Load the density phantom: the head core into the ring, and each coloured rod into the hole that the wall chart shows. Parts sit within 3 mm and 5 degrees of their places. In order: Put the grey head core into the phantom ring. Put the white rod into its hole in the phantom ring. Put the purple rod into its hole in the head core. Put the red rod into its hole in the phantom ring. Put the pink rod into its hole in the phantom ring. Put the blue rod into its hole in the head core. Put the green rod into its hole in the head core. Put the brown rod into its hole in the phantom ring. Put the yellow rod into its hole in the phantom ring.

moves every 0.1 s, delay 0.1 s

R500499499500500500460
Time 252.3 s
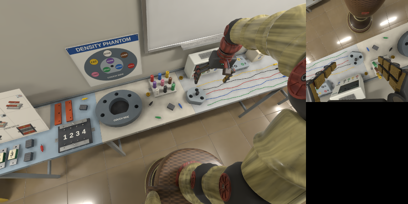C561 R576648360501600500400501504132e556530268

R502506505500501500460
R504519514500503500460
R506533524500506500500
R506542530500507500460
R506543532500507500460
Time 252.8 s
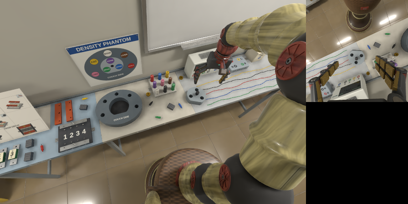C561 R577657367501600500400501509116e558533277

R506541530501507500460
R506533524501506500460
R504524516501504500460
R502513509501502500460
R501504504
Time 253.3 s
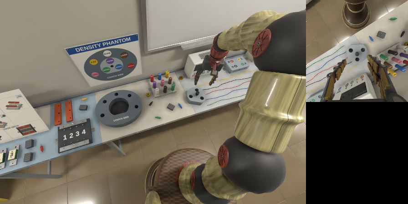C561 R580675379500600499402500519070e562543296

hold
R500498499501500500500
hold
R500499499
R500504499e501507504
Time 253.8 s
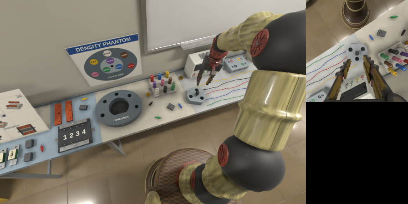C561 R580676380500600500402500519044e563544298

R500512499e501515504
R500521498e501523505
R501525499e501526506
R501524499e501526506
R500522499e501525504
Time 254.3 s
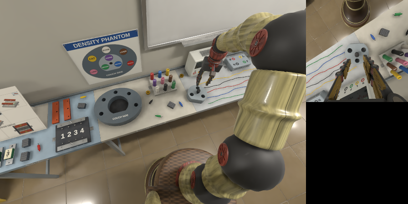C561 R580677380500600500402500519044e563543298

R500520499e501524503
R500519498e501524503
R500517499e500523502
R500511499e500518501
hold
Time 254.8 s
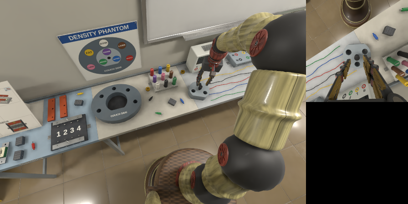C561 R580677380500600500402500519044e563543298

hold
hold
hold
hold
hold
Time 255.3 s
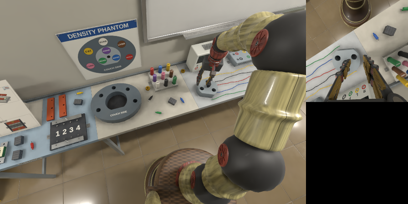C561 R580676380500600500402500519044e563544298

hold
R516499502500499500500
R531501506500498500500
R543504509501497501500
R542508509501497501500
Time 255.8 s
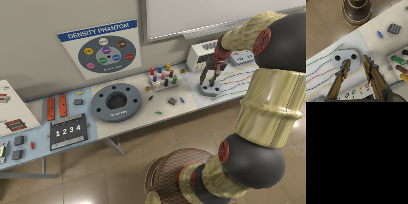C561 R588676382500600500401500517044e565545299

R532515506
R518521502500499499500
R505524499
R500520499
R499512499
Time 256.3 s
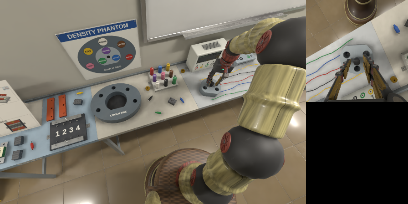C561 R598686384499600500401499515044e572551305

hold
hold
R499498498500500500460
R499498499500500500460
R499499499500500500460
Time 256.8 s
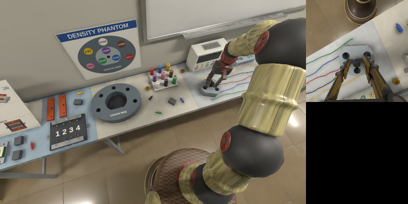C561 R598688384500600500401500515044e573552307

hold
R500499499500500500460
R500498499
hold
hold
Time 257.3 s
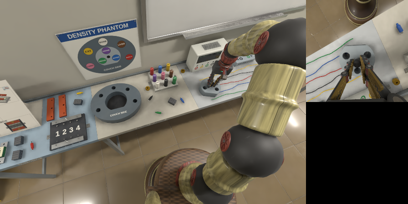C561 R599688384500600500401500515022e573552307

hold
hold
hold
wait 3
R499496498
hold
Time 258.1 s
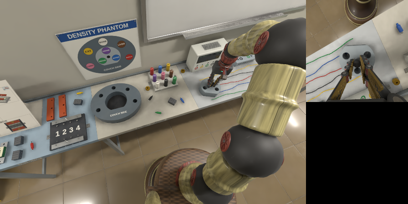C561 R598688384500600500401500515021e573552307

hold
hold
R500481499
R498465499
R490450498
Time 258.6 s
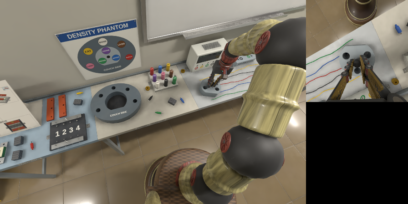C561 R598685383500600500401500515021e572552305

R479447495
R466453494500498500500
R454465492500497500500
R446480490500495500500
R443489490500494500500
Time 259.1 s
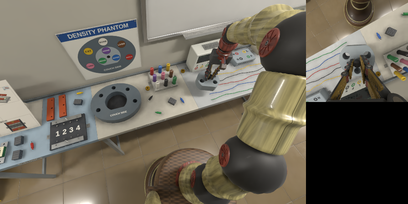C561 R584665381500600500401500512021e564542295

R443494489500494501500
R443496489500495501500
R443497489500495501500
R442497489500495501500
R443497489500495501500
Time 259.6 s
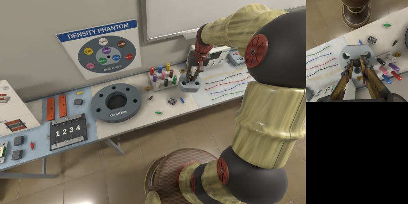C561 R556663376501600500400501502021e554538288

R443497489500495501500
R443498489500495501500
R443497489500496501500
R444497489500496501500
R444497489500495501500
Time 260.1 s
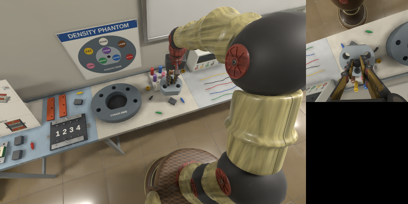C561 R527663371501600500400501495021e545537285

R443497489500495501500
R443497489500496501500
R443497489500496501500
R443497489500495501500
R443497490500495501500
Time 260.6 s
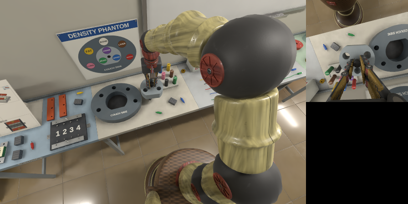C561 R499663366501600500401501487021e536538284

R443497489500495501500
R443497489500495501500
R443498489500495501500
R443499490500494501500
R444501490500493502500
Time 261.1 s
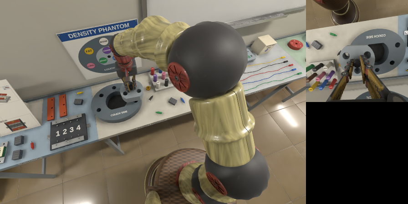C561 R471663361501600500402501478021e524541286

R448506490500495502500
R456510491
R470513493
R483513496
R494508498
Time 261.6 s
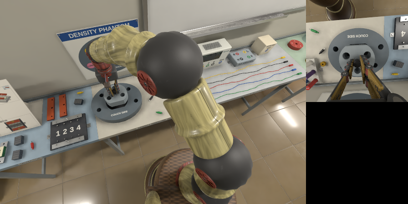C561 R450669357500600500404500472021e512547289

hold
hold
hold
hold
hold
hold
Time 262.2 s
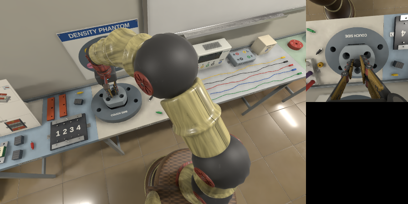C561 R448671357499600500404499473021e510548290

R503497500
hold
hold
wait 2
R500499498502500500500
R500501497503500500500
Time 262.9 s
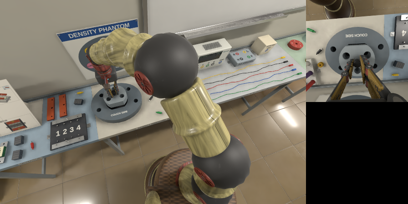C561 R449671357499600500404499473021e511548290

R500502496503500501500
R500501497503500502500
R500501498
R501502498
R501503498501500500500
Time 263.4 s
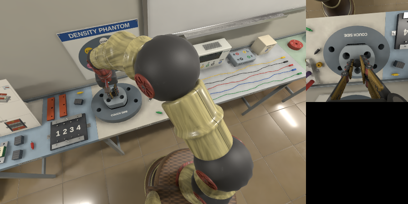C561 R448673356498600504404499473021e511548289

R502502497
R502499496500500500500
R501499497498500500500
R501500499497500499500
R500502500496500499500
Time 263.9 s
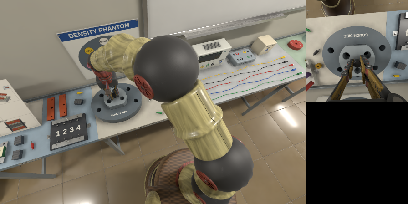C561 R448675356498600504404499473021e510548289

R500503500497500499500
R500503500498500500500
R501502499
R501502499
R501503499
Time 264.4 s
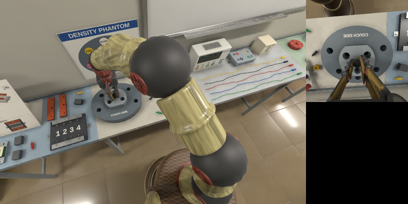C561 R448678356500600500404500473021e508551292

R500503499
R500503499
R500503499
R501503499
R501502499
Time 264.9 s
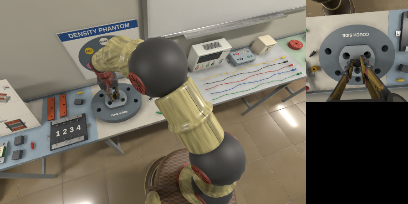C561 R448681356500600500404500473021e507552293

R501502499
R501502499
R501503499
R501503499
R501503499
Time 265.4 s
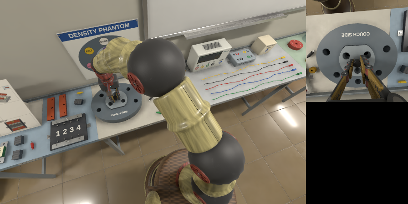C561 R448684356499600500404499473021e507553294

R501502499
R501501499
hold
hold
R501497499
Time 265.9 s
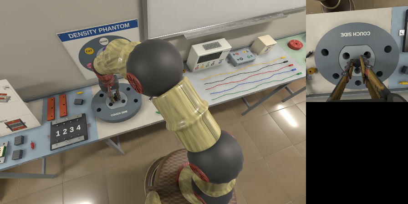C561 R448686357499600500404499473021e506554295

hold
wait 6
R501498499500500500517
hold
hold
hold
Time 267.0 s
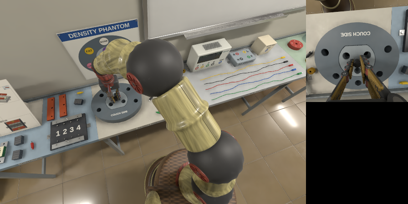C561 R448686357499600500404499473021e506554295

hold
hold
hold
hold
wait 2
R501484499
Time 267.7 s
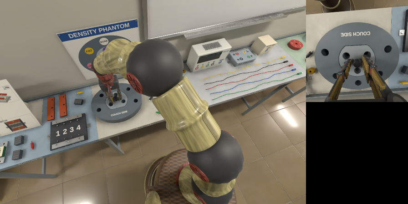C561 R448686357499600500404499473038e506554295

R501469499
R505452502
R513450504
R529462512503500501500
R544481518505499501500
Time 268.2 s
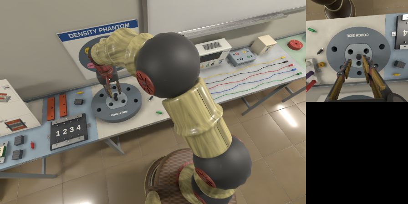C561 R451669358499600500404499473038e511548291

R554494522506499502500
R555497523506499502500
R555498522507499501500
R555498522507499501500
R554498522507499501500
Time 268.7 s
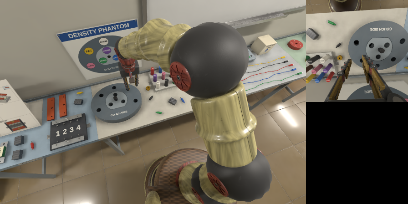C561 R476667369495599511404499471038e525542287

R555500522507500501500
R555503522508500501500
R554506522509499502500
R548512520507499501500
R540518517
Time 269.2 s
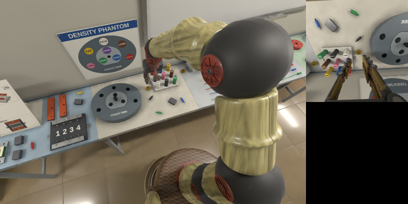C561 R503669381491597523405499469038e536539285

R526521511
R514520505
R505511500
hold
hold
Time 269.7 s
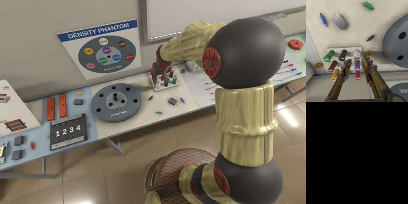C561 R512677385492597525405500469038e539542291

R501498499
hold
hold
R501499500
hold
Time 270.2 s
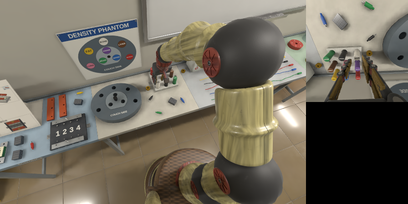C561 R512677385492597525405500469038e539542291

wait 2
R501507498
R500516498
R500520497
R500516499
R501509498
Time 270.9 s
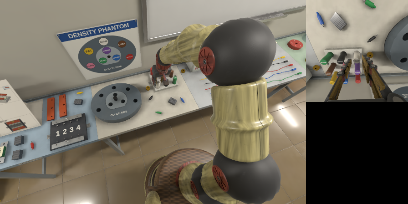C561 R512683385492597525405500469038e538545294

hold
hold
R501497499500500500462
hold
hold
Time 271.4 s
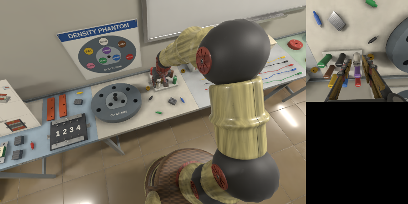C561 R512685385492597525405500469038e538546295

hold
hold
hold
hold
hold
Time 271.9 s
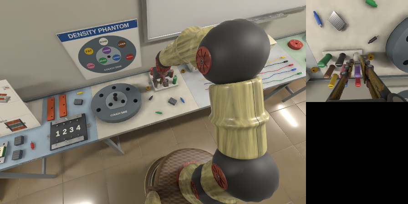C561 R512685385492597525405500469024e538546295

hold
hold
hold
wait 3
R501498498
hold
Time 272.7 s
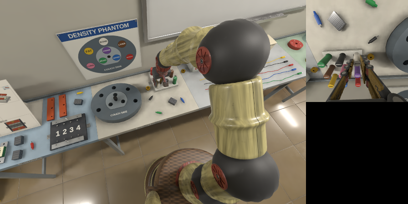C561 R512685385492597525405500469023e538546295

hold
hold
R499483499
R495468498
R479461497
R461468494
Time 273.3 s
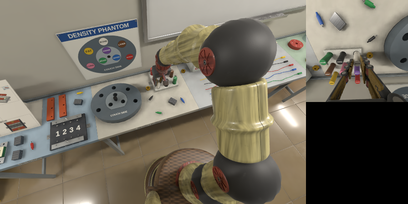C561 R511680384492597525405500469023e538543291

R448478495
R443486495500501500500
R443492495
R443493494
R444495493
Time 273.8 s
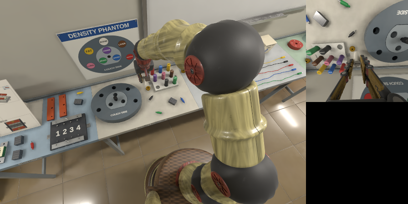C561 R487670383494597525404501471023e530542289

R443497493
R443499494500501501500
R443499494
R446500495
R452501495
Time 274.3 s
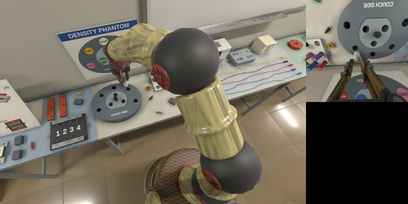C561 R458669380494597525404501472023e517547291

R464503495
R477504497
R490502498
hold
hold
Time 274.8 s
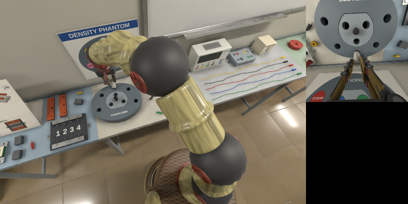C561 R442672378493597525404501472023e508552294

R501498498
hold
R500500499
R500501500
R500503500500501500500
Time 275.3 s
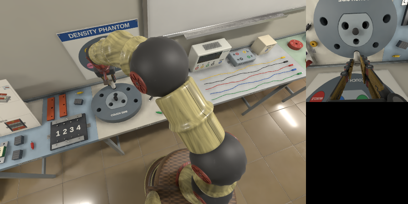C561 R441672378493597525404500472023e508552294

R500506500
R501510499
R501514499
R501518499
R501519499
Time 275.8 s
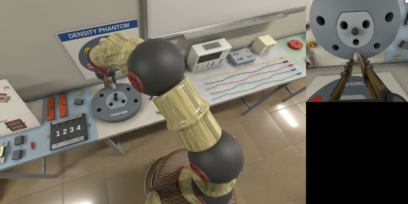C561 R441677379493597525404500472023e506554295

R501517498
R500512498
R500506499
R500502499
hold
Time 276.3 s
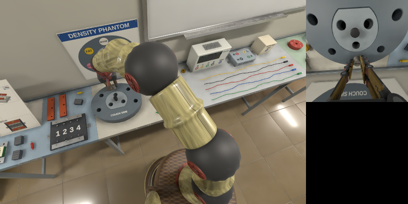C561 R441685379493597525404500472023e504557297

hold
R501498499
hold
hold
hold
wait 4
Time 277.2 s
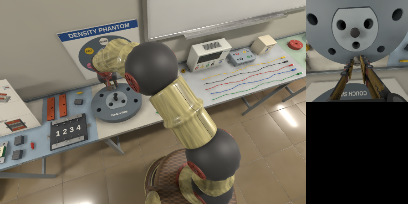C561 R441685379493597525404500472023e504557297

hold
hold
hold
hold
R501498499500500500515
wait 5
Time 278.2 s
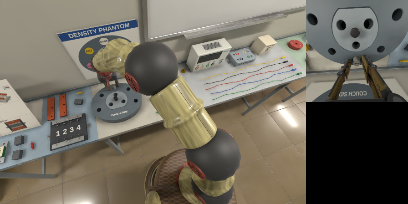C561 R441685379493597525404500472038e504557298

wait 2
R501484498
R503471499
R518466505
R539477510
R553487515500499500500
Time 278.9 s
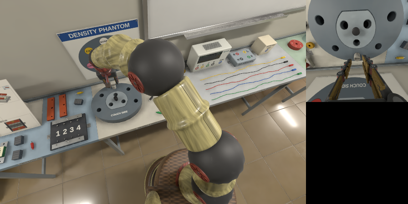C561 R443676379493597525404500472038e508553295

R556493516
R556496516
R556497516500500500500
R557497516
R558498515500499500500
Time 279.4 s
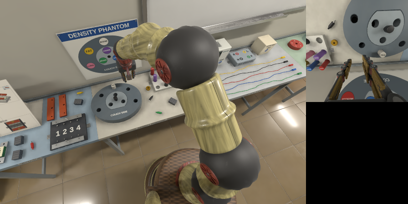C561 R470673387492597525404500471038e521548296

R557499516
R556501516
R553503515
R547506513500499499500
R535508509
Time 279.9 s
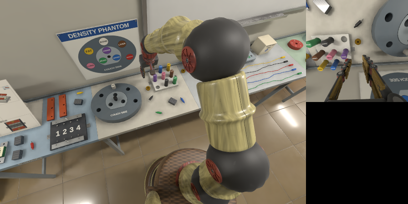C561 R497674396491597525405499470038e533547298

R522510505501500499500
R510507501
R503502499
hold
hold
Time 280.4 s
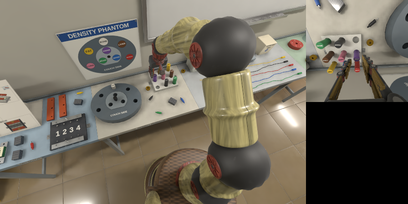C561 R507678399492597525405500470038e536548301

hold
R501507499
R501515499
R501518499
R501513500500500500500
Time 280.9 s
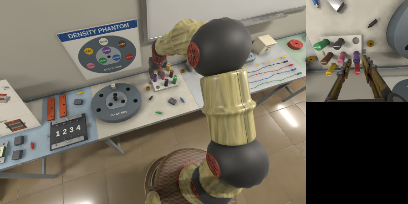C561 R507682399492597525405500470038e535549302

R501507499
hold
hold
R501497499500500500462
hold
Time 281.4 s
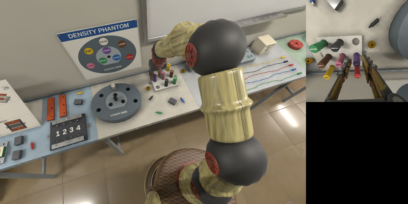C561 R507685399492597525405500470038e535551304

hold
hold
hold
hold
hold
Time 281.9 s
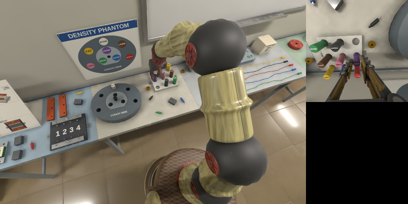C561 R507685399492597525405500470024e535551304

hold
hold
hold
hold
hold
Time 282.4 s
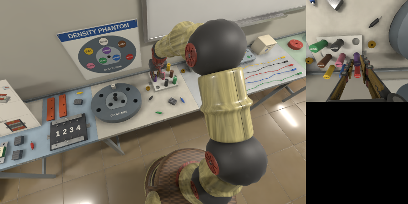C561 R507685399492597525405500470023e535551304

R500483498
R496469496
R481461489
R466468479
R454478474
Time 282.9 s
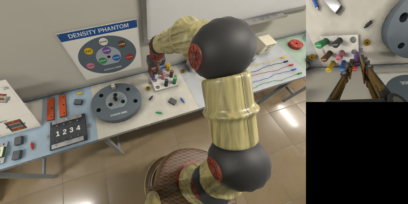C561 R502675396492597525405500470023e535547299

R450485474
R450492472499501500500
R450493472
R450495471500501501500
R450496471
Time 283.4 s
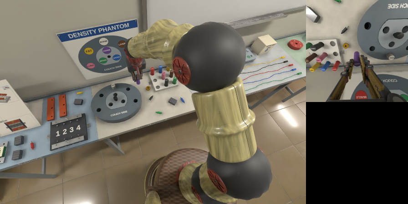C561 R478669383494597525404501471023e527544291

R450498471
R450499472
R452501473500501500500
R458502476
R468504481
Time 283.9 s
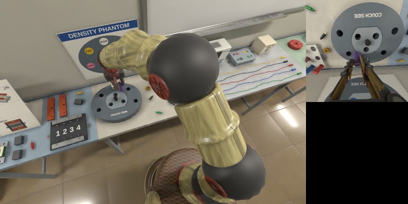C561 R453670370494597525404502472023e517545287

R479504487
R491503493
hold
hold
hold
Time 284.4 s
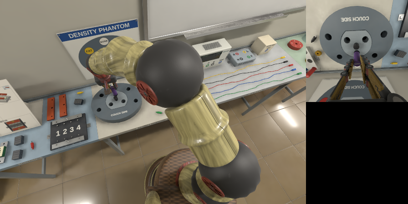C561 R445672365494597525404501472023e512547286

hold
R500500499
R500503499500500501500
R500506499
R501508499
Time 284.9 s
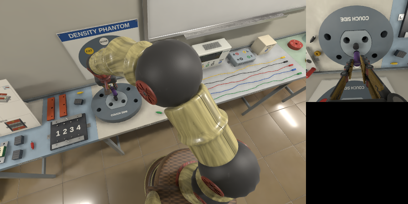C561 R445673366493597525404500472023e511547286

R502511499
R501516499
R501519499
R501519498
R501515498
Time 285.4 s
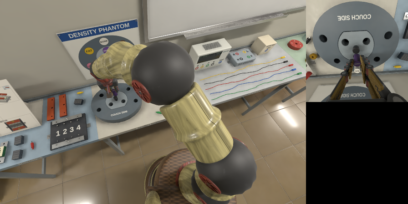C561 R445681366493597525404500472023e509550288

R501510499
hold
R501500499
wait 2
R501500498499500500515
hold
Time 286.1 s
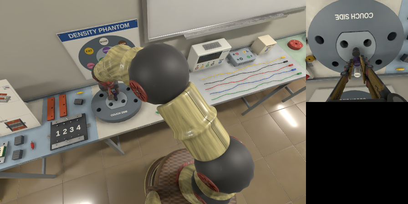C561 R445685366493596525404500472023e507552290

hold
hold
hold
hold
hold
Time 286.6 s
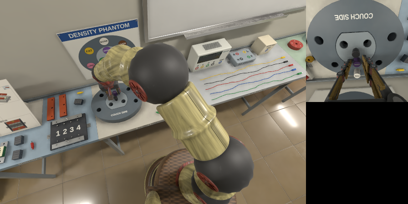C561 R445685365493597524404500472038e508552290

hold
R502482501
R506469505
R521468517501499500500
R538483527
R547494536
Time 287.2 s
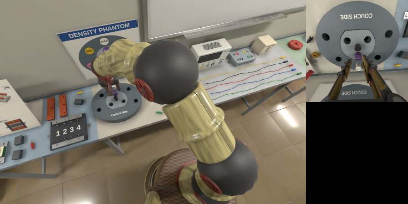C561 R448677368493597525404500472038e512549289

R547497539
R547498538500500500500
R547498537
R548497537501499500500
R548498537
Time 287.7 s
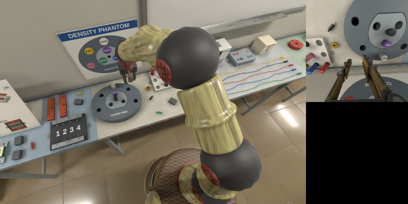C561 R471676387492597524404500471038e521549296

R548499537
R547499537
R544500535501499500500
R540501531
R531504523
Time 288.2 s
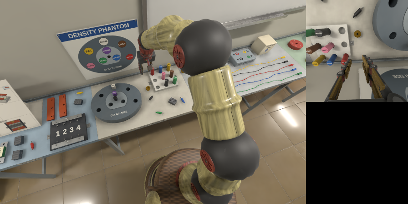C561 R493676406492597524405499470038e530552306

R522504516
R511503507
hold
hold
hold
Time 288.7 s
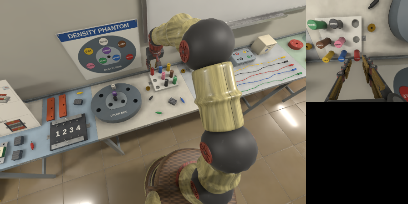C561 R503678413492597525405500469038e533555310

hold
R501506499
R501514499
R501518498
R500514499500500500500
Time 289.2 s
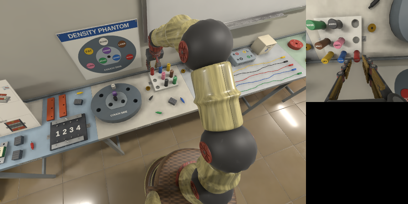C561 R503681413492597525405500469038e533556312

R501507498
hold
hold
R501498499500500500462
hold
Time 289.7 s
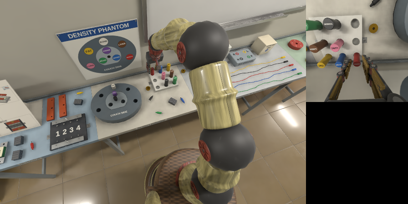C561 R503685413492597525405500469038e532558313

hold
hold
hold
hold
hold
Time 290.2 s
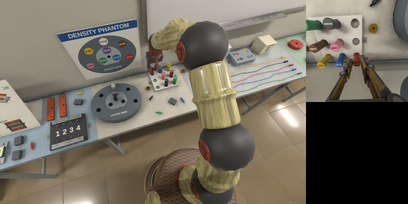C561 R503686413492597525405500469024e532558313

hold
hold
hold
hold
hold
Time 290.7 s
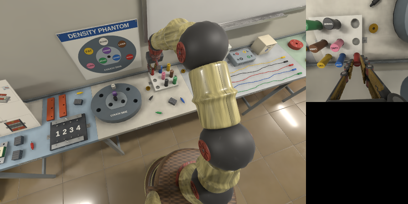C561 R503686413492597525405500469023e532558313

R500484498
R499471495
R493462483
R487468467
R482475456
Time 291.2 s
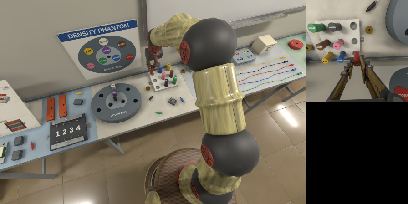C561 R501676408492597525405500469023e533553308

R480484451499501500500
R480491450
R479495450499501500500
R479496450
R479497449499501500500
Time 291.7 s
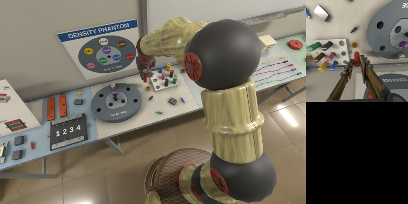C561 R490670385493596525404501471023e532543291

R479498449
R479499450
R481501454
R484502459499501500500
R488504469
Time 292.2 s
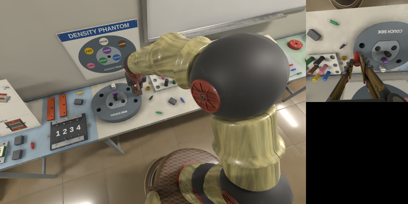C561 R480670362493597525404501472023e531538277

R492504479
R496503490
hold
R501499499
hold
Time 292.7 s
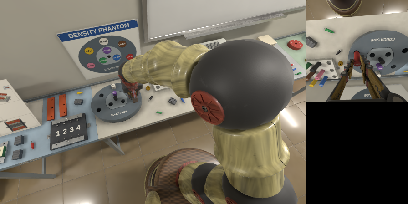C561 R477672355493597524404500472023e530538274

hold
R501500498
R500502498
R500505499
R501508499
R502513499
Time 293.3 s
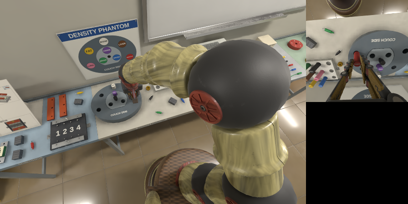C561 R477673355493597525404500472023e530538275

R501517498
R501520499
R500518499
R500515499
R500510498
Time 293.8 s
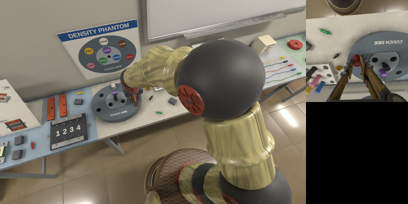C561 R477682355494597524404501472023e526542279

R500504498
hold
R500499498500499501500
hold
hold
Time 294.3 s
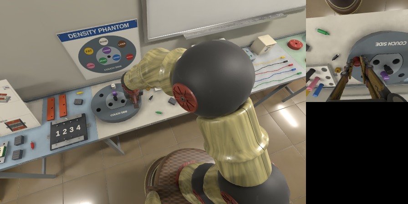C561 R477685355493597525404501472023e525543280

hold
R501498499500500500500
hold
hold
hold
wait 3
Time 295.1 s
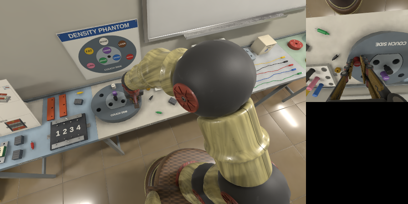C561 R477685355493597525404501472023e526543280

hold
R501498499500500500515
hold
hold
hold
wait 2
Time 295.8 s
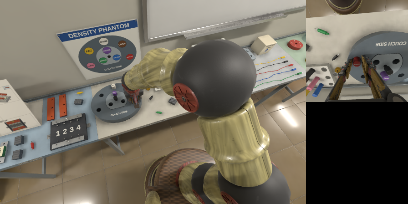C561 R477685355493597525404501472038e526543280

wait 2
R501486500
R504474503
R515471515500500501500
R528480528
R536490538
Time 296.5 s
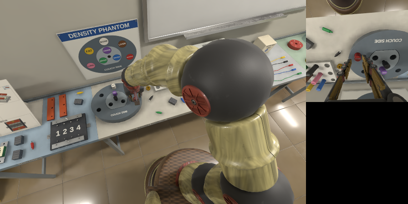C561 R479678357493597525404500472038e529540278

R537495541500499500500
R537499539
R537498539
R537498538
R538498539
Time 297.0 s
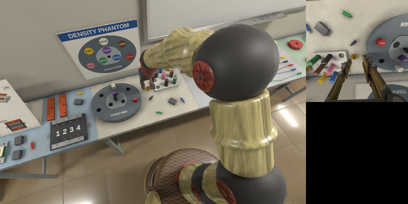C561 R497676376492597524404499471038e534541286

R538499539501499500500
R537500539
R535500536
R530501531
R523503523
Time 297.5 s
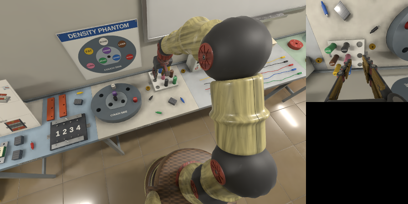C561 R515676396491597524405499470038e539546298

R515505515
R508503507
hold
hold
R501498498
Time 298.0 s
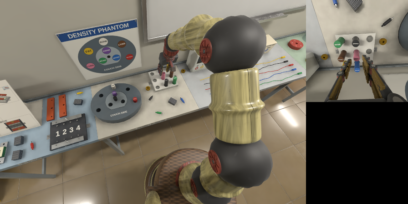C561 R521678403492597524405500470038e542549303

hold
R501503499
R501511499
R501516498
R501516499
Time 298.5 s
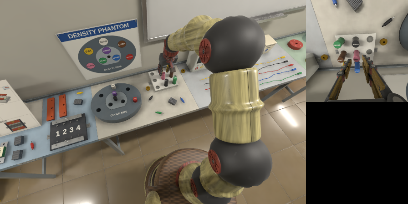C561 R521680404492597525405500470038e541550304

R501511499
hold
hold
hold
R501498499500499500462
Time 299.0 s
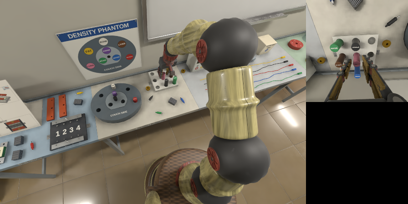C561 R521686403492597525405500470038e541552306

hold
hold
hold
hold
hold
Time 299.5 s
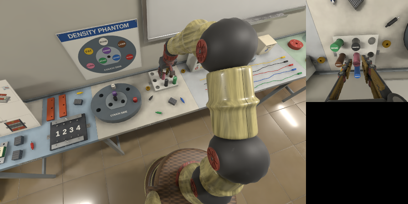C561 R521686403492597524405500469030e541552306

hold
hold
hold
hold
hold
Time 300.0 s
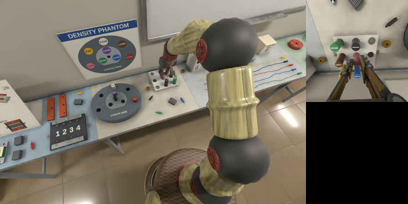C561 R521686403492597524405500469023e541552306

hold
R501483499
R499468497
R490454492
R479455484
R467461478
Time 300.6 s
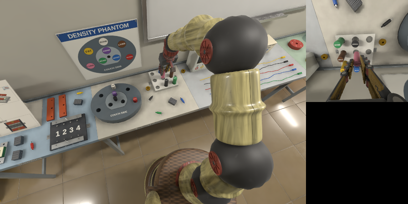C561 R520676402492597525405500469023e541547301

R460471473
R456481470500501500500
R455486469
R454491467
R453493468
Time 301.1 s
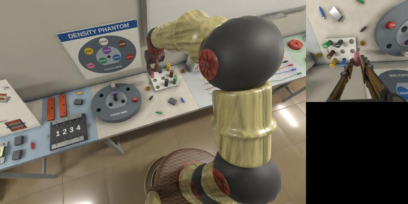C561 R501663390493596525405501470023e536540288

R453497467
R453498468
R453498467499500501500
R454499467
R454499467
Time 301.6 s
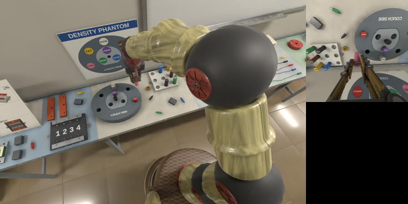C561 R477661374493596525405501470023e529539281

R453499467
R453498468500501500500
R453498468
R453498468
R453500467
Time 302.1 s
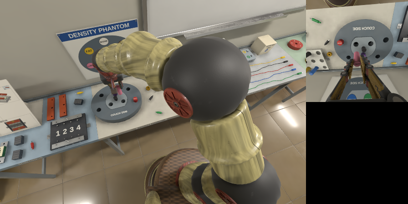C561 R453661358494597525404501472023e521540277

R454502467
R455506468
R459512472
R466519476
R479521484
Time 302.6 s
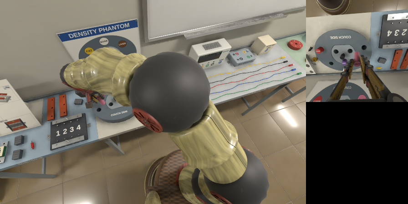C561 R430664343494597525404501472023e509544275

R491518492
R499509497
hold
R501498499
hold
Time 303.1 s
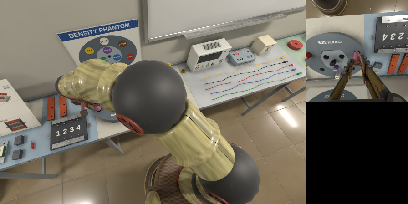C561 R424672339493597525404500471023e504547275

hold
hold
R501500499
R501502499500501501500
R501505499
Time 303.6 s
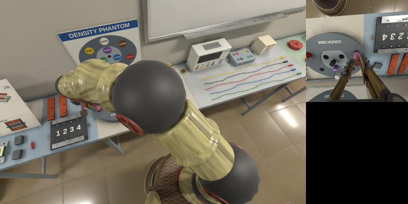C561 R424672339493597525404500471023e504547275

R501508499
R501513499
R501517499
R501519499
R501517499
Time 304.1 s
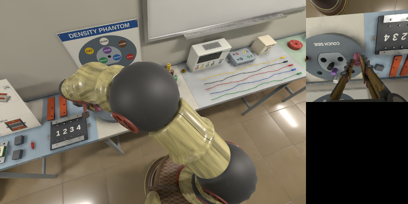C561 R424678339492597525404500472023e501550277

R501514498
R501510499
R501505499
hold
hold
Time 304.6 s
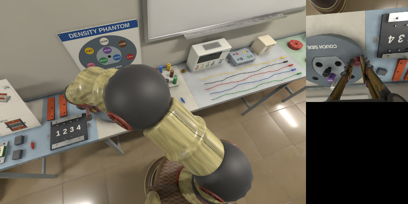C561 R424685339492597525404500472023e499553278

R501498499
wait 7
R501498499500500500515
hold
hold
hold
hold
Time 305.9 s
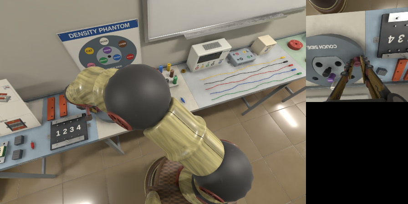C561 R424685339492597525404500472024e499553278

hold
hold
hold
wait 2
R502485500
R506473503
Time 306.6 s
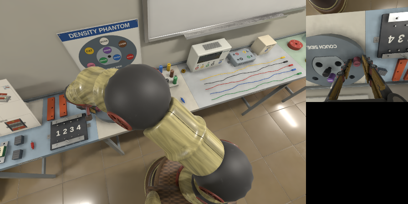C561 R424685339492597525404500472038e499553278

R518468514
R533477525500499500500
R541485534500495500500
R544490535501490500500
R544494535502488501500
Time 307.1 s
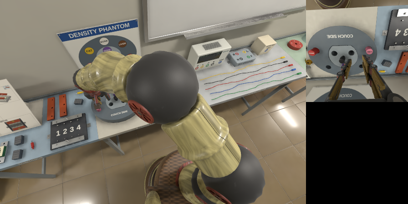C561 R436674350491597524405499468038e508547279

R544495534502489501500
R544496534502490500500
R543497535502490500500
R544498535502491500500
R544499535501492501500
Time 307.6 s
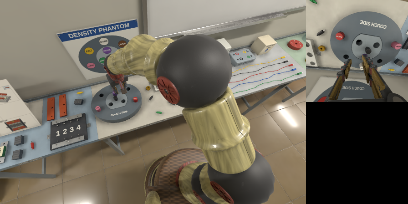C561 R458673368485596525413499450038e520544284

R544498535501492500500
R544498535502492500500
R544498535502492500500
R544498534502492500500
R544498535501492500500
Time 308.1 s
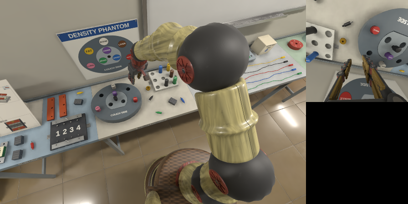C561 R479673386480595524421499439038e529545292

R544499535501491500500
R544498536502491501500
R543499535502491501500
R543499534502489501500
R542501533502487501500
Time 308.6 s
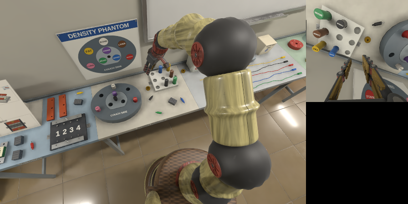C561 R500673403475594522431499427038e537549302

R539503531502491500500
R535506527
R525509519
R516510511501500500500
R507506504
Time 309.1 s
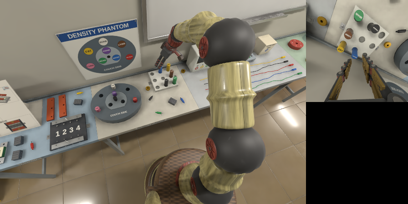C561 R517677417473594520440499420038e544556313

R503501501
hold
hold
R501506499
R501514499
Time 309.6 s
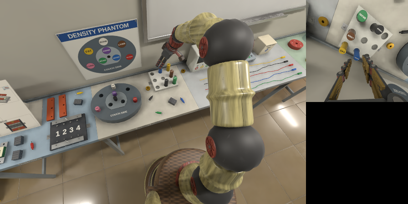C561 R518678418473594521440500420038e545557314

R501518498
R501514499
R501507498
hold
hold
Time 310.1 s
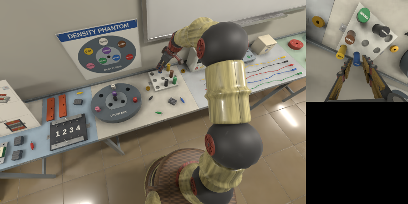C561 R518685417473594521440500420038e545560317

R501498499500500500462
hold
hold
hold
hold
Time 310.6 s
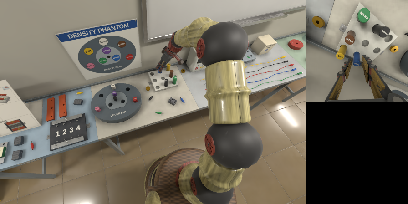C561 R518685417473594520440500420033e545561317

hold
hold
hold
hold
hold
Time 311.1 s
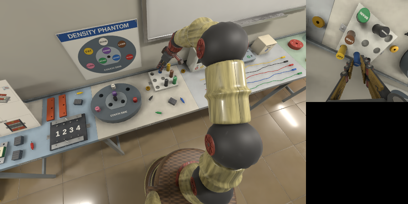C561 R518685417473594520440500420023e545561317

hold
hold
R500484498
R498470496
R488462486
R477468472
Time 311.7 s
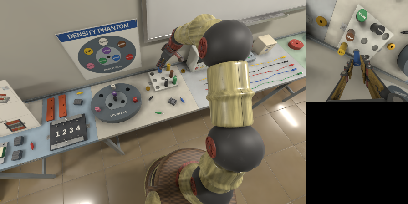C561 R517678417473594521440500420023e545558314

R468477463500501500500
R465484460
R464491459
R464493460
R464495459499500500500
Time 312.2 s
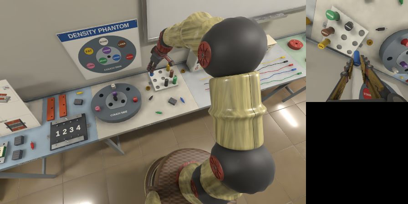C561 R501670399473594522439501421023e540548300

R464496458
R464497458
R464498459499501501500
R464498459
R464498459
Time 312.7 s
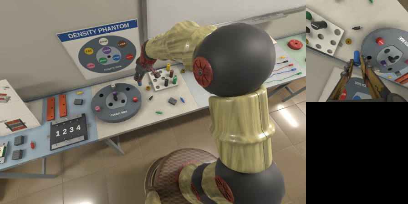C561 R482669379474594521438501422023e534542288

R464499458
R465499459500500500500
R467501462
R471501467
R479504474499500501500
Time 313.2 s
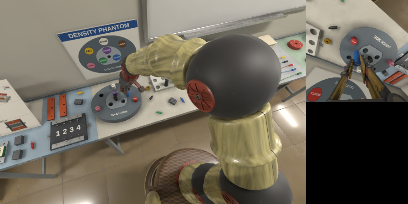C561 R464670360474594522437501422023e530539278

R486504482
R494502491
hold
hold
hold
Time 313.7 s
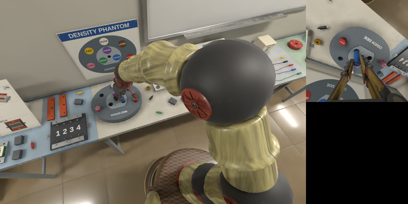C561 R459672354473594521437500422023e528539276

hold
R500500499
R500503498
R501506498
R501508498
R501512499
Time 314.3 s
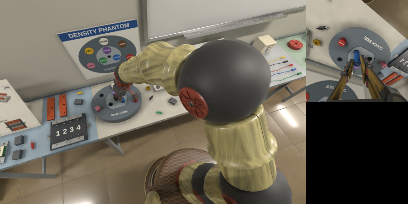C561 R459674354473594521437500422023e527540277

R501516499
R501519499
R501519499
R502515499
R501510499
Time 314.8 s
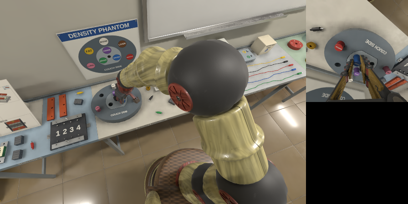C561 R459683354473594521437500422023e524543281

R501504499
hold
hold
R501499499500500500515
hold
hold
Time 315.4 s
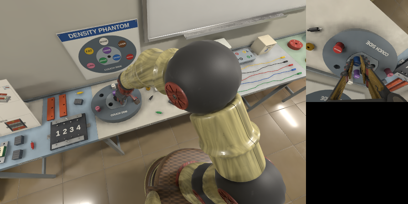C561 R459685354473594521438500422023e523545282

hold
hold
hold
hold
hold
hold
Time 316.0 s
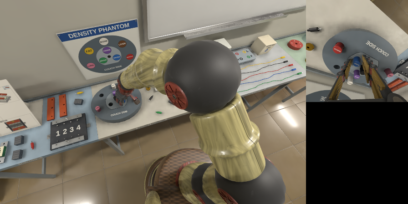C561 R459685354473594521438500422038e523545282

hold
R503483500
R508470502500501500500
R522466510500503500500
R538477516499506500500
R547487522499512499500
R550494523498516499500
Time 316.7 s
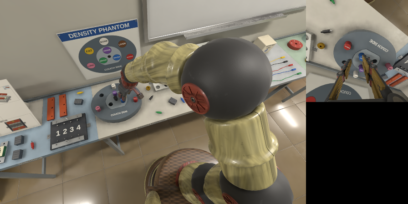C561 R467675358474594522434500424038e530540278

R551497524498517498500
R553497525499516498500
R555498526499515498500
R555498526499515499500
R555499527499515499500
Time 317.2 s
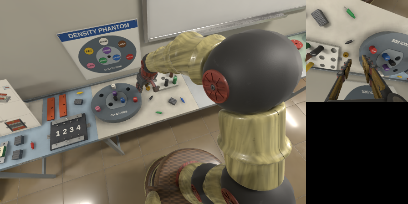C561 R492673370482595525417498444038e537539280

R555499526499515498500
R555499526499516498500
R554499525499516498500
R548500524499518498500
R543501521498519497500
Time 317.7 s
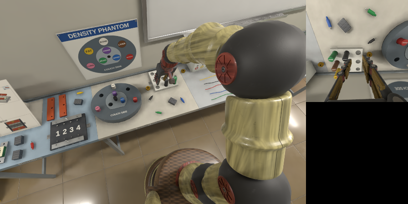C561 R518673383489596526405498468038e543540286

R540504519499514498500
R539506518500507499500
R532510514
R521510509500501499500
R510507503
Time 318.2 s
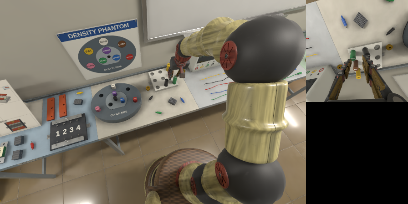C561 R538676393495597525401499486038e548543294

hold
hold
hold
hold
R501507500
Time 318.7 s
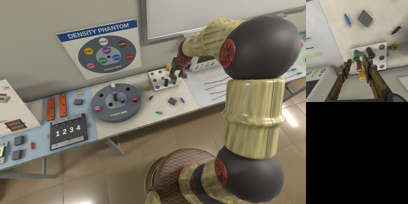C561 R540678394497597525401500486038e548544296

R501515500
R501519499
R501513499501500500500
R501507498
hold
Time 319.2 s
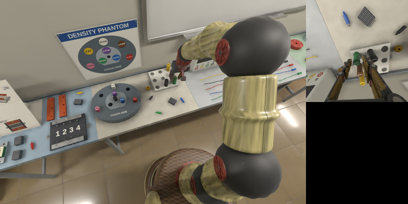C561 R540685394497597525401500486038e548547299

hold
R501498500500500500462
hold
hold
hold
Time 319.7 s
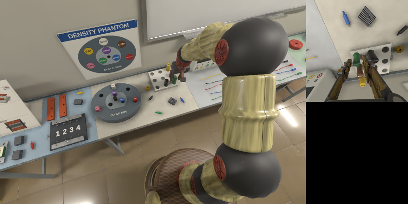C561 R540686394497597526401500486038e548548300

hold
hold
hold
hold
hold
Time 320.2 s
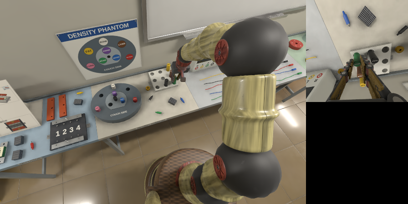C561 R540686394497597526401500486023e548548299

hold
hold
hold
R501483499
R500466498
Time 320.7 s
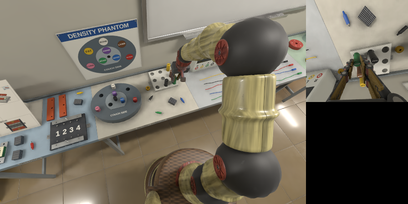C561 R540686394497597526401500486023e548547299

R494451496
R485449491
R471455487
R460465482
R452477478
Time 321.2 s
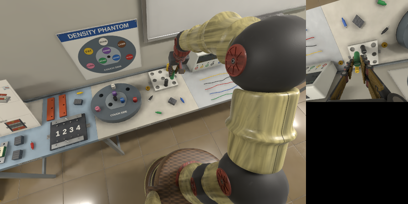C561 R532664390497596526401501487023e546540288

R449483476
R448489475500501501500
R448492475
R448496474
R447497475
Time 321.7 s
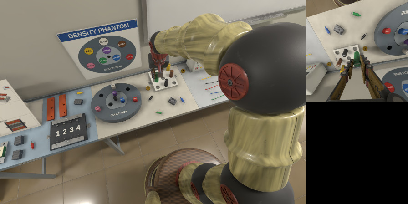C561 R506658379498596527401501488023e540536278

R447498475499500501500
R447499475
R448499475
R448499475
R448498474500500501500
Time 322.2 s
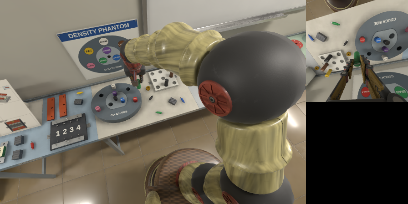C561 R480658367498597526401501488023e533536275

R447498475
R447498475
R448499475500501500500
R448500475
R451504476
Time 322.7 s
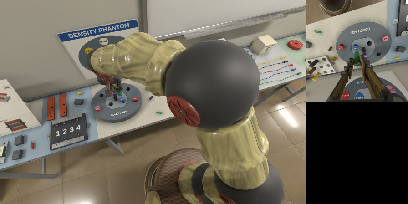C561 R453658355499596526401501489023e522539274

R464518482
R479532489
R492534495
R498524498
R502512499
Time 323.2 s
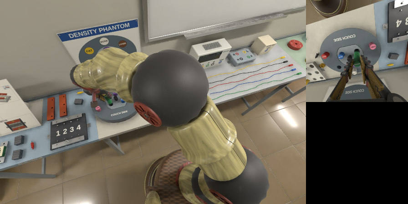C561 R440670349498596526401501489023e511544277

hold
hold
hold
hold
R501500498
R501502498
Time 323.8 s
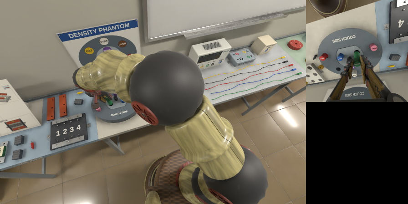C561 R440672349498596526401501489023e510546278

R501505498
R501508499
R501512499
R501517499500500501500
R501520499
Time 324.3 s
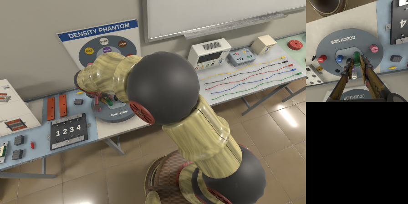C561 R440676349498597526401501489023e508547279

R501519499
R501514499
R501509499
R501504499
hold
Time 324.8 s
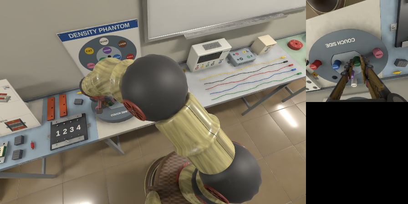C561 R440685348497597526401500489023e505550281

hold
R501498499
hold
hold
hold
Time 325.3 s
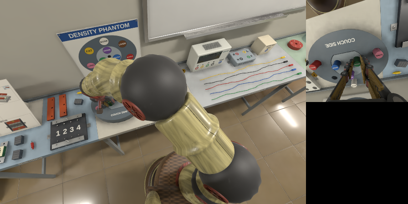C561 R440685349497597526401500489023e505551281

R501498499500500500515
hold
hold
hold
hold
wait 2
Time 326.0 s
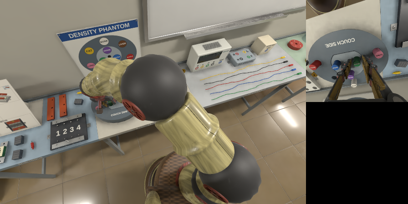C561 R440685349497597526401500489038e505551281

hold
R501484499
R503472500
R516467509
R533477518500499500500
R545486527500498500500
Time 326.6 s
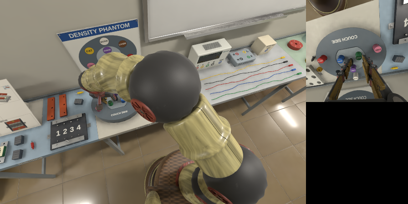C561 R444676351497596526401500489038e510547280

R549492529500497500500
R549496529500497500500
R549497529500497500500
R549497529500497500500
R550497529500497499500
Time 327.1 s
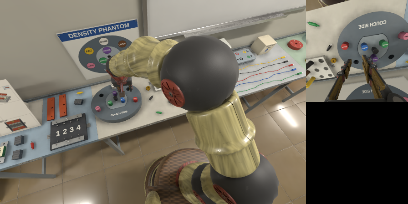C561 R467674366495597525401499484038e521543282

R550498529501497499500
R549498529501497499500
R549498529501497500500
R549498529500497500500
R550499530500497499500
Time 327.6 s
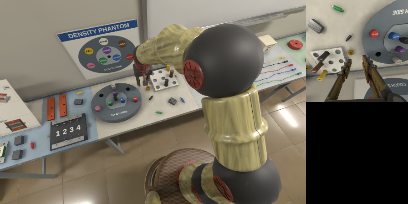C561 R491673380494597525402499478038e531542287

R550499530501498499500
R550498529501498499500
R549498529501497500500
R549499529501496500500
R549501529501496500500
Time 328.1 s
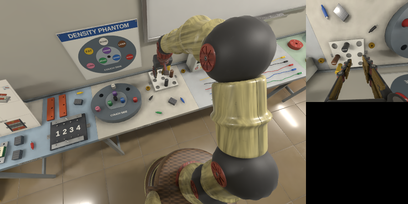C561 R515674396492597525404499473038e539544295

R546503527500497499500
R540505524
R529509516
R519510510
R509506504
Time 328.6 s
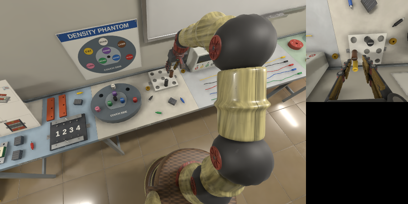C561 R534677407492597524405499470038e546549304

hold
R501498498501500500500
hold
hold
hold
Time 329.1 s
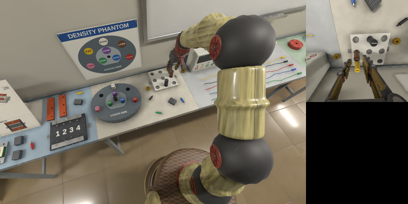C561 R536678408492597525405500470038e547550306

R500507500
R500515499
R500519499
R501514499
R501507499
hold
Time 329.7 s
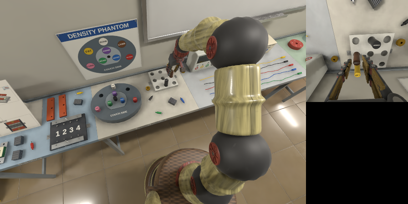C561 R535685408492597524405500470038e547553309

hold
R501497498500500500462
R501498499
hold
hold
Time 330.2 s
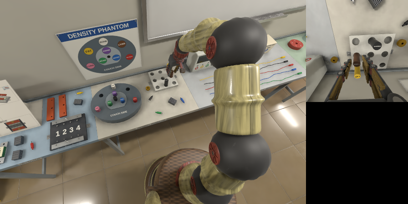C561 R536686408492597524405500470038e547553309

hold
hold
hold
hold
hold
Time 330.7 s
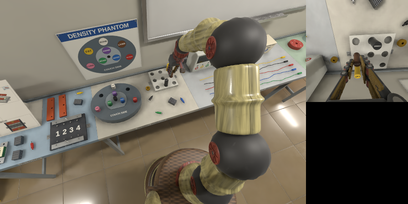C561 R536686408492597524405500470024e547553309

hold
hold
hold
R500484498
R496470497
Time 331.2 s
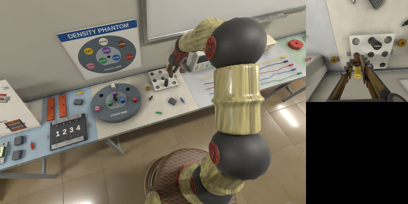C561 R536686408492597524405500470023e547553309

R482461491
R467468483
R455477479
R451485478
R449491477
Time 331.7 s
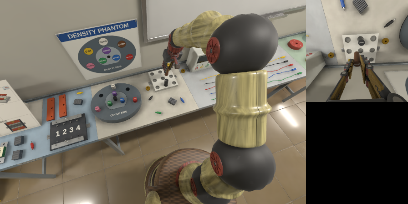C561 R524672403493597525405500470023e543546300

R450494476500501501500
R450496475
R450496476
R449497476
R449498476499501500500
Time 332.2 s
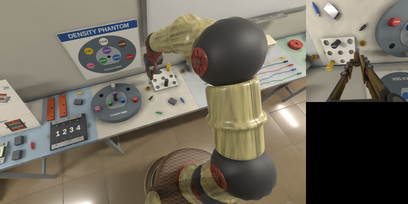C561 R499670392493596525404501471023e534544293

R450499476
R450500476
R454501478
R459501480500500501500
R469503485
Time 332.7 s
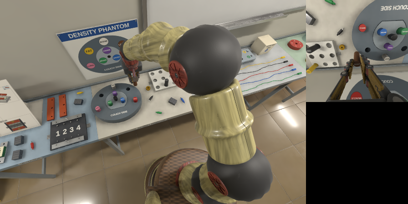C561 R474670381494597525404501472023e524544290

R480504489
R491503494
hold
hold
hold
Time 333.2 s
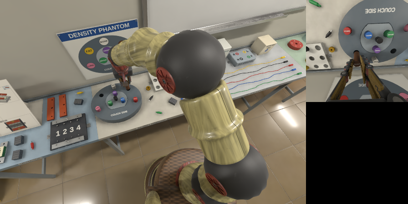C561 R464672376493597525404500472023e520546289

hold
R501500499
R501502499
R501505499
R501508499
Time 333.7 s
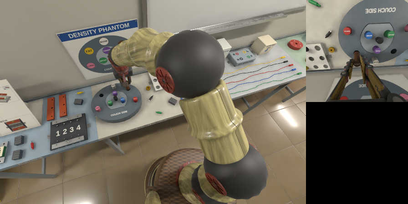C561 R464673376493597525404500472023e520546289

R501513499
R501516499
R501518499
R501518499
R501515499
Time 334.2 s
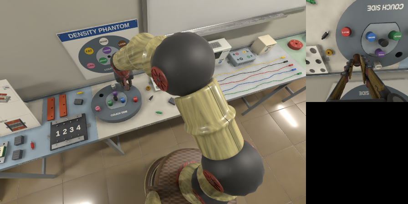C561 R464681376493597525404500472023e518549292

R500510499
R500504499
hold
hold
R501498499500500500500
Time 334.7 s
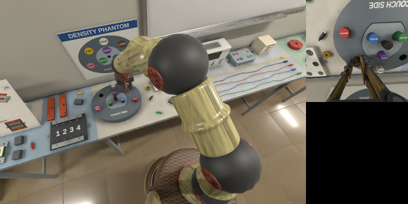C561 R463685376493597525404500472023e516551294

hold
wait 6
R501498499500500500515
hold
hold
hold
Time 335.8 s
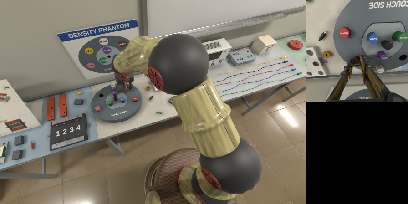C561 R464685376493597525404501472025e516551294

hold
hold
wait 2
R501483499500500501500
R503470501
R516466511
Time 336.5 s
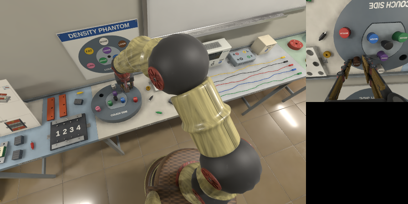C561 R464684376493597524404500472038e517550293

R534478520
R545487530
R549493533
R549496532500499500500
R549497532
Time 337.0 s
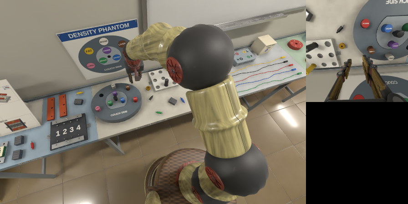C561 R479674387492597524404499472038e525547295

R549497532
R550498532
R550498532501500499500
R550498532
R549500532501499500500
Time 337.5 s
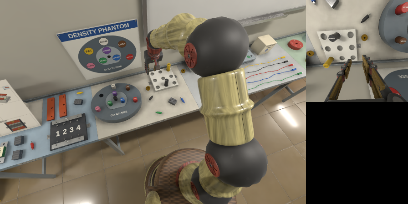C561 R503674403492597524404499471038e535549303

R549500532501499500500
R546503530
R541505526
R530509519
R519510511
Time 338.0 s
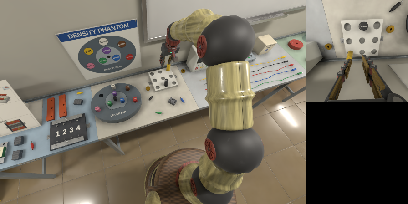C561 R526675419492597524405499470038e543555312

R509507504
hold
hold
hold
hold
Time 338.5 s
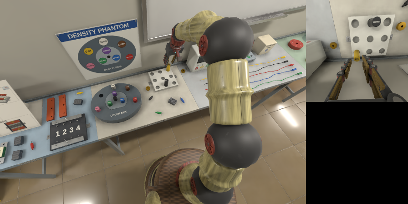C561 R531679422492597525405500470038e545557315

R501506499
R500514499
R500518498
R500514499
R501507499
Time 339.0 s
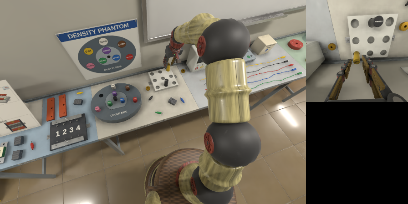C561 R531684422492597524405500470038e545559317

hold
hold
R501498499500500500462
R501498499
hold
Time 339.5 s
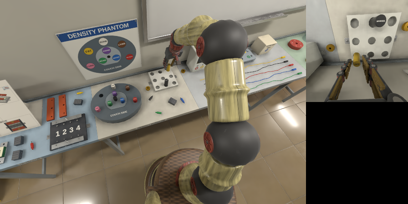C561 R531686422492597525405500470038e545560318

hold
hold
hold
hold
hold
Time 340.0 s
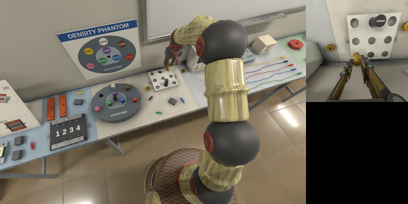C561 R531686422492597525405500470024e545560318

hold
hold
hold
hold
R500483499
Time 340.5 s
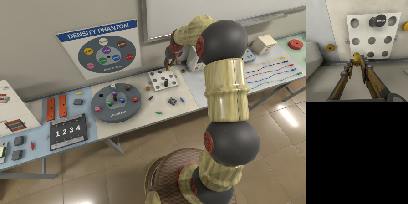C561 R531686422492597525405500470023e545560318

R498468497
R487455492
R474458483
R461466478
R455476475
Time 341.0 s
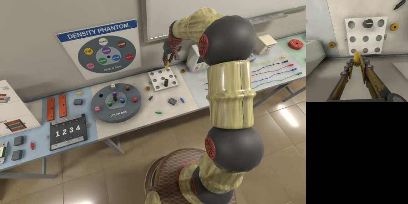C561 R526672419492596525405500470023e543553311

R451486473
R451490473
R450494471
R450495472
R450497471
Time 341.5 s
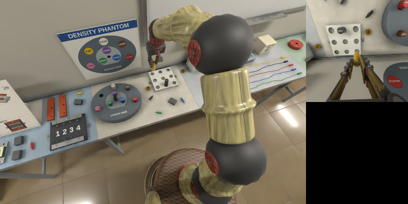C561 R502665407493597525405501470023e534547301

R450498471500501500500
R450498471
R450497472
R451498472
R450498472
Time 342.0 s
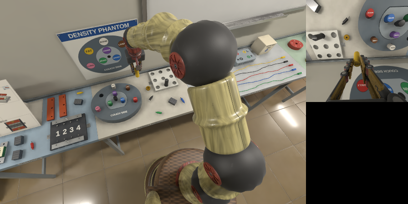C561 R477664393494597525404501471023e525546295

R450498471
R450498471
R450498471
R450499472
R450500472499501501500
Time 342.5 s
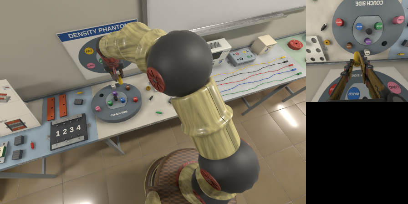C561 R451664379493597525404501471023e515547290

R451503472
R455507474
R461511477
R474513484
R486513490
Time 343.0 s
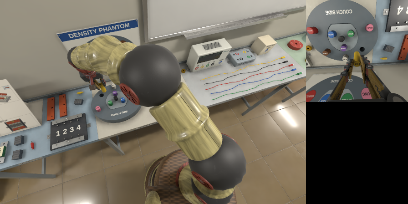C561 R428668367493597525404501472023e503552288

R496509495
hold
hold
hold
hold
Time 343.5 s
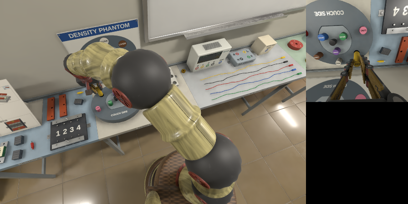C561 R424672364493597524404500472023e500554288

R500500499
R500502499501500500500
R500505498
R501508498
R501512499
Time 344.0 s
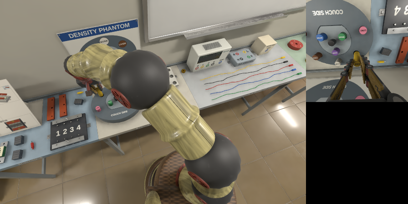C561 R423674364493597525404500472023e499555288

R501517499
R500521499
R500519499
R500514499
R500509499
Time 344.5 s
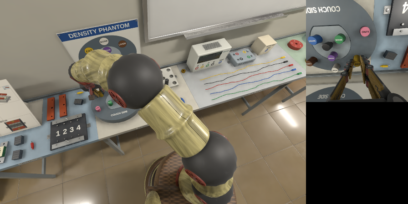C561 R423683364493597525404501472023e496559291

R500503499
R500500499
hold
hold
R501498499500500500500
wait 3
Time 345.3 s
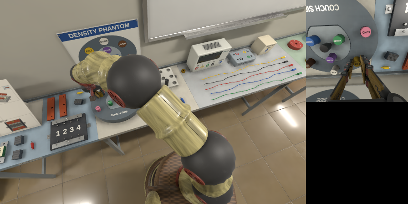C561 R423685364493597525404501472023e496560291

hold
hold
hold
hold
R501498499500500500515
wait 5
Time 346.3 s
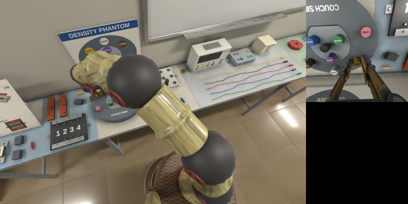C561 R424685364493597525404501472035e496560291

hold
hold
R501484499500500501500
R500468498500500501540
R501452495500500501540
R504448488500500500540
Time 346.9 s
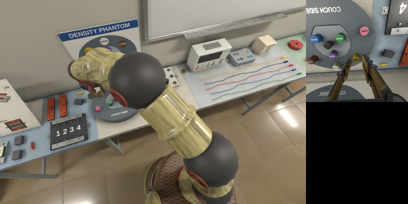C561 R424678364492596525404500472038e498557290

R506451481500500500540
R508458476500500499540
R508471477500500499538
R506480482
R504490490
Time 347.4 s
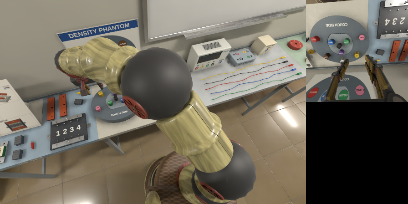C561 R426658355492596526404500472063e506546281

hold
hold
hold
hold
hold
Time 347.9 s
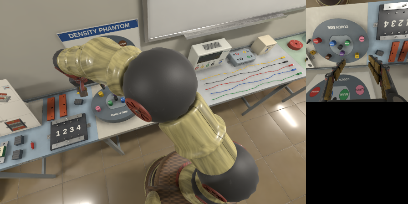C561 R427657354493596525404500472080e508545279

hold
hold
hold
hold
hold
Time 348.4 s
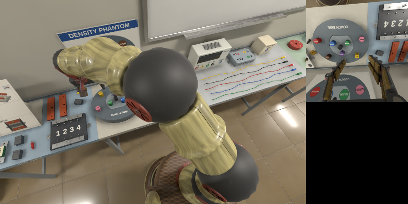C561 R427657354493596525404500472080e508545279

hold
hold
hold
hold
hold
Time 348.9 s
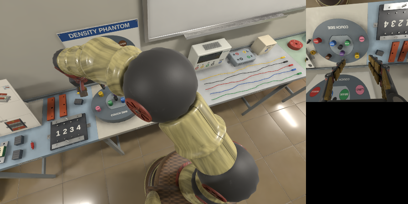C561 R427657354493596525404500472080e508545279

done
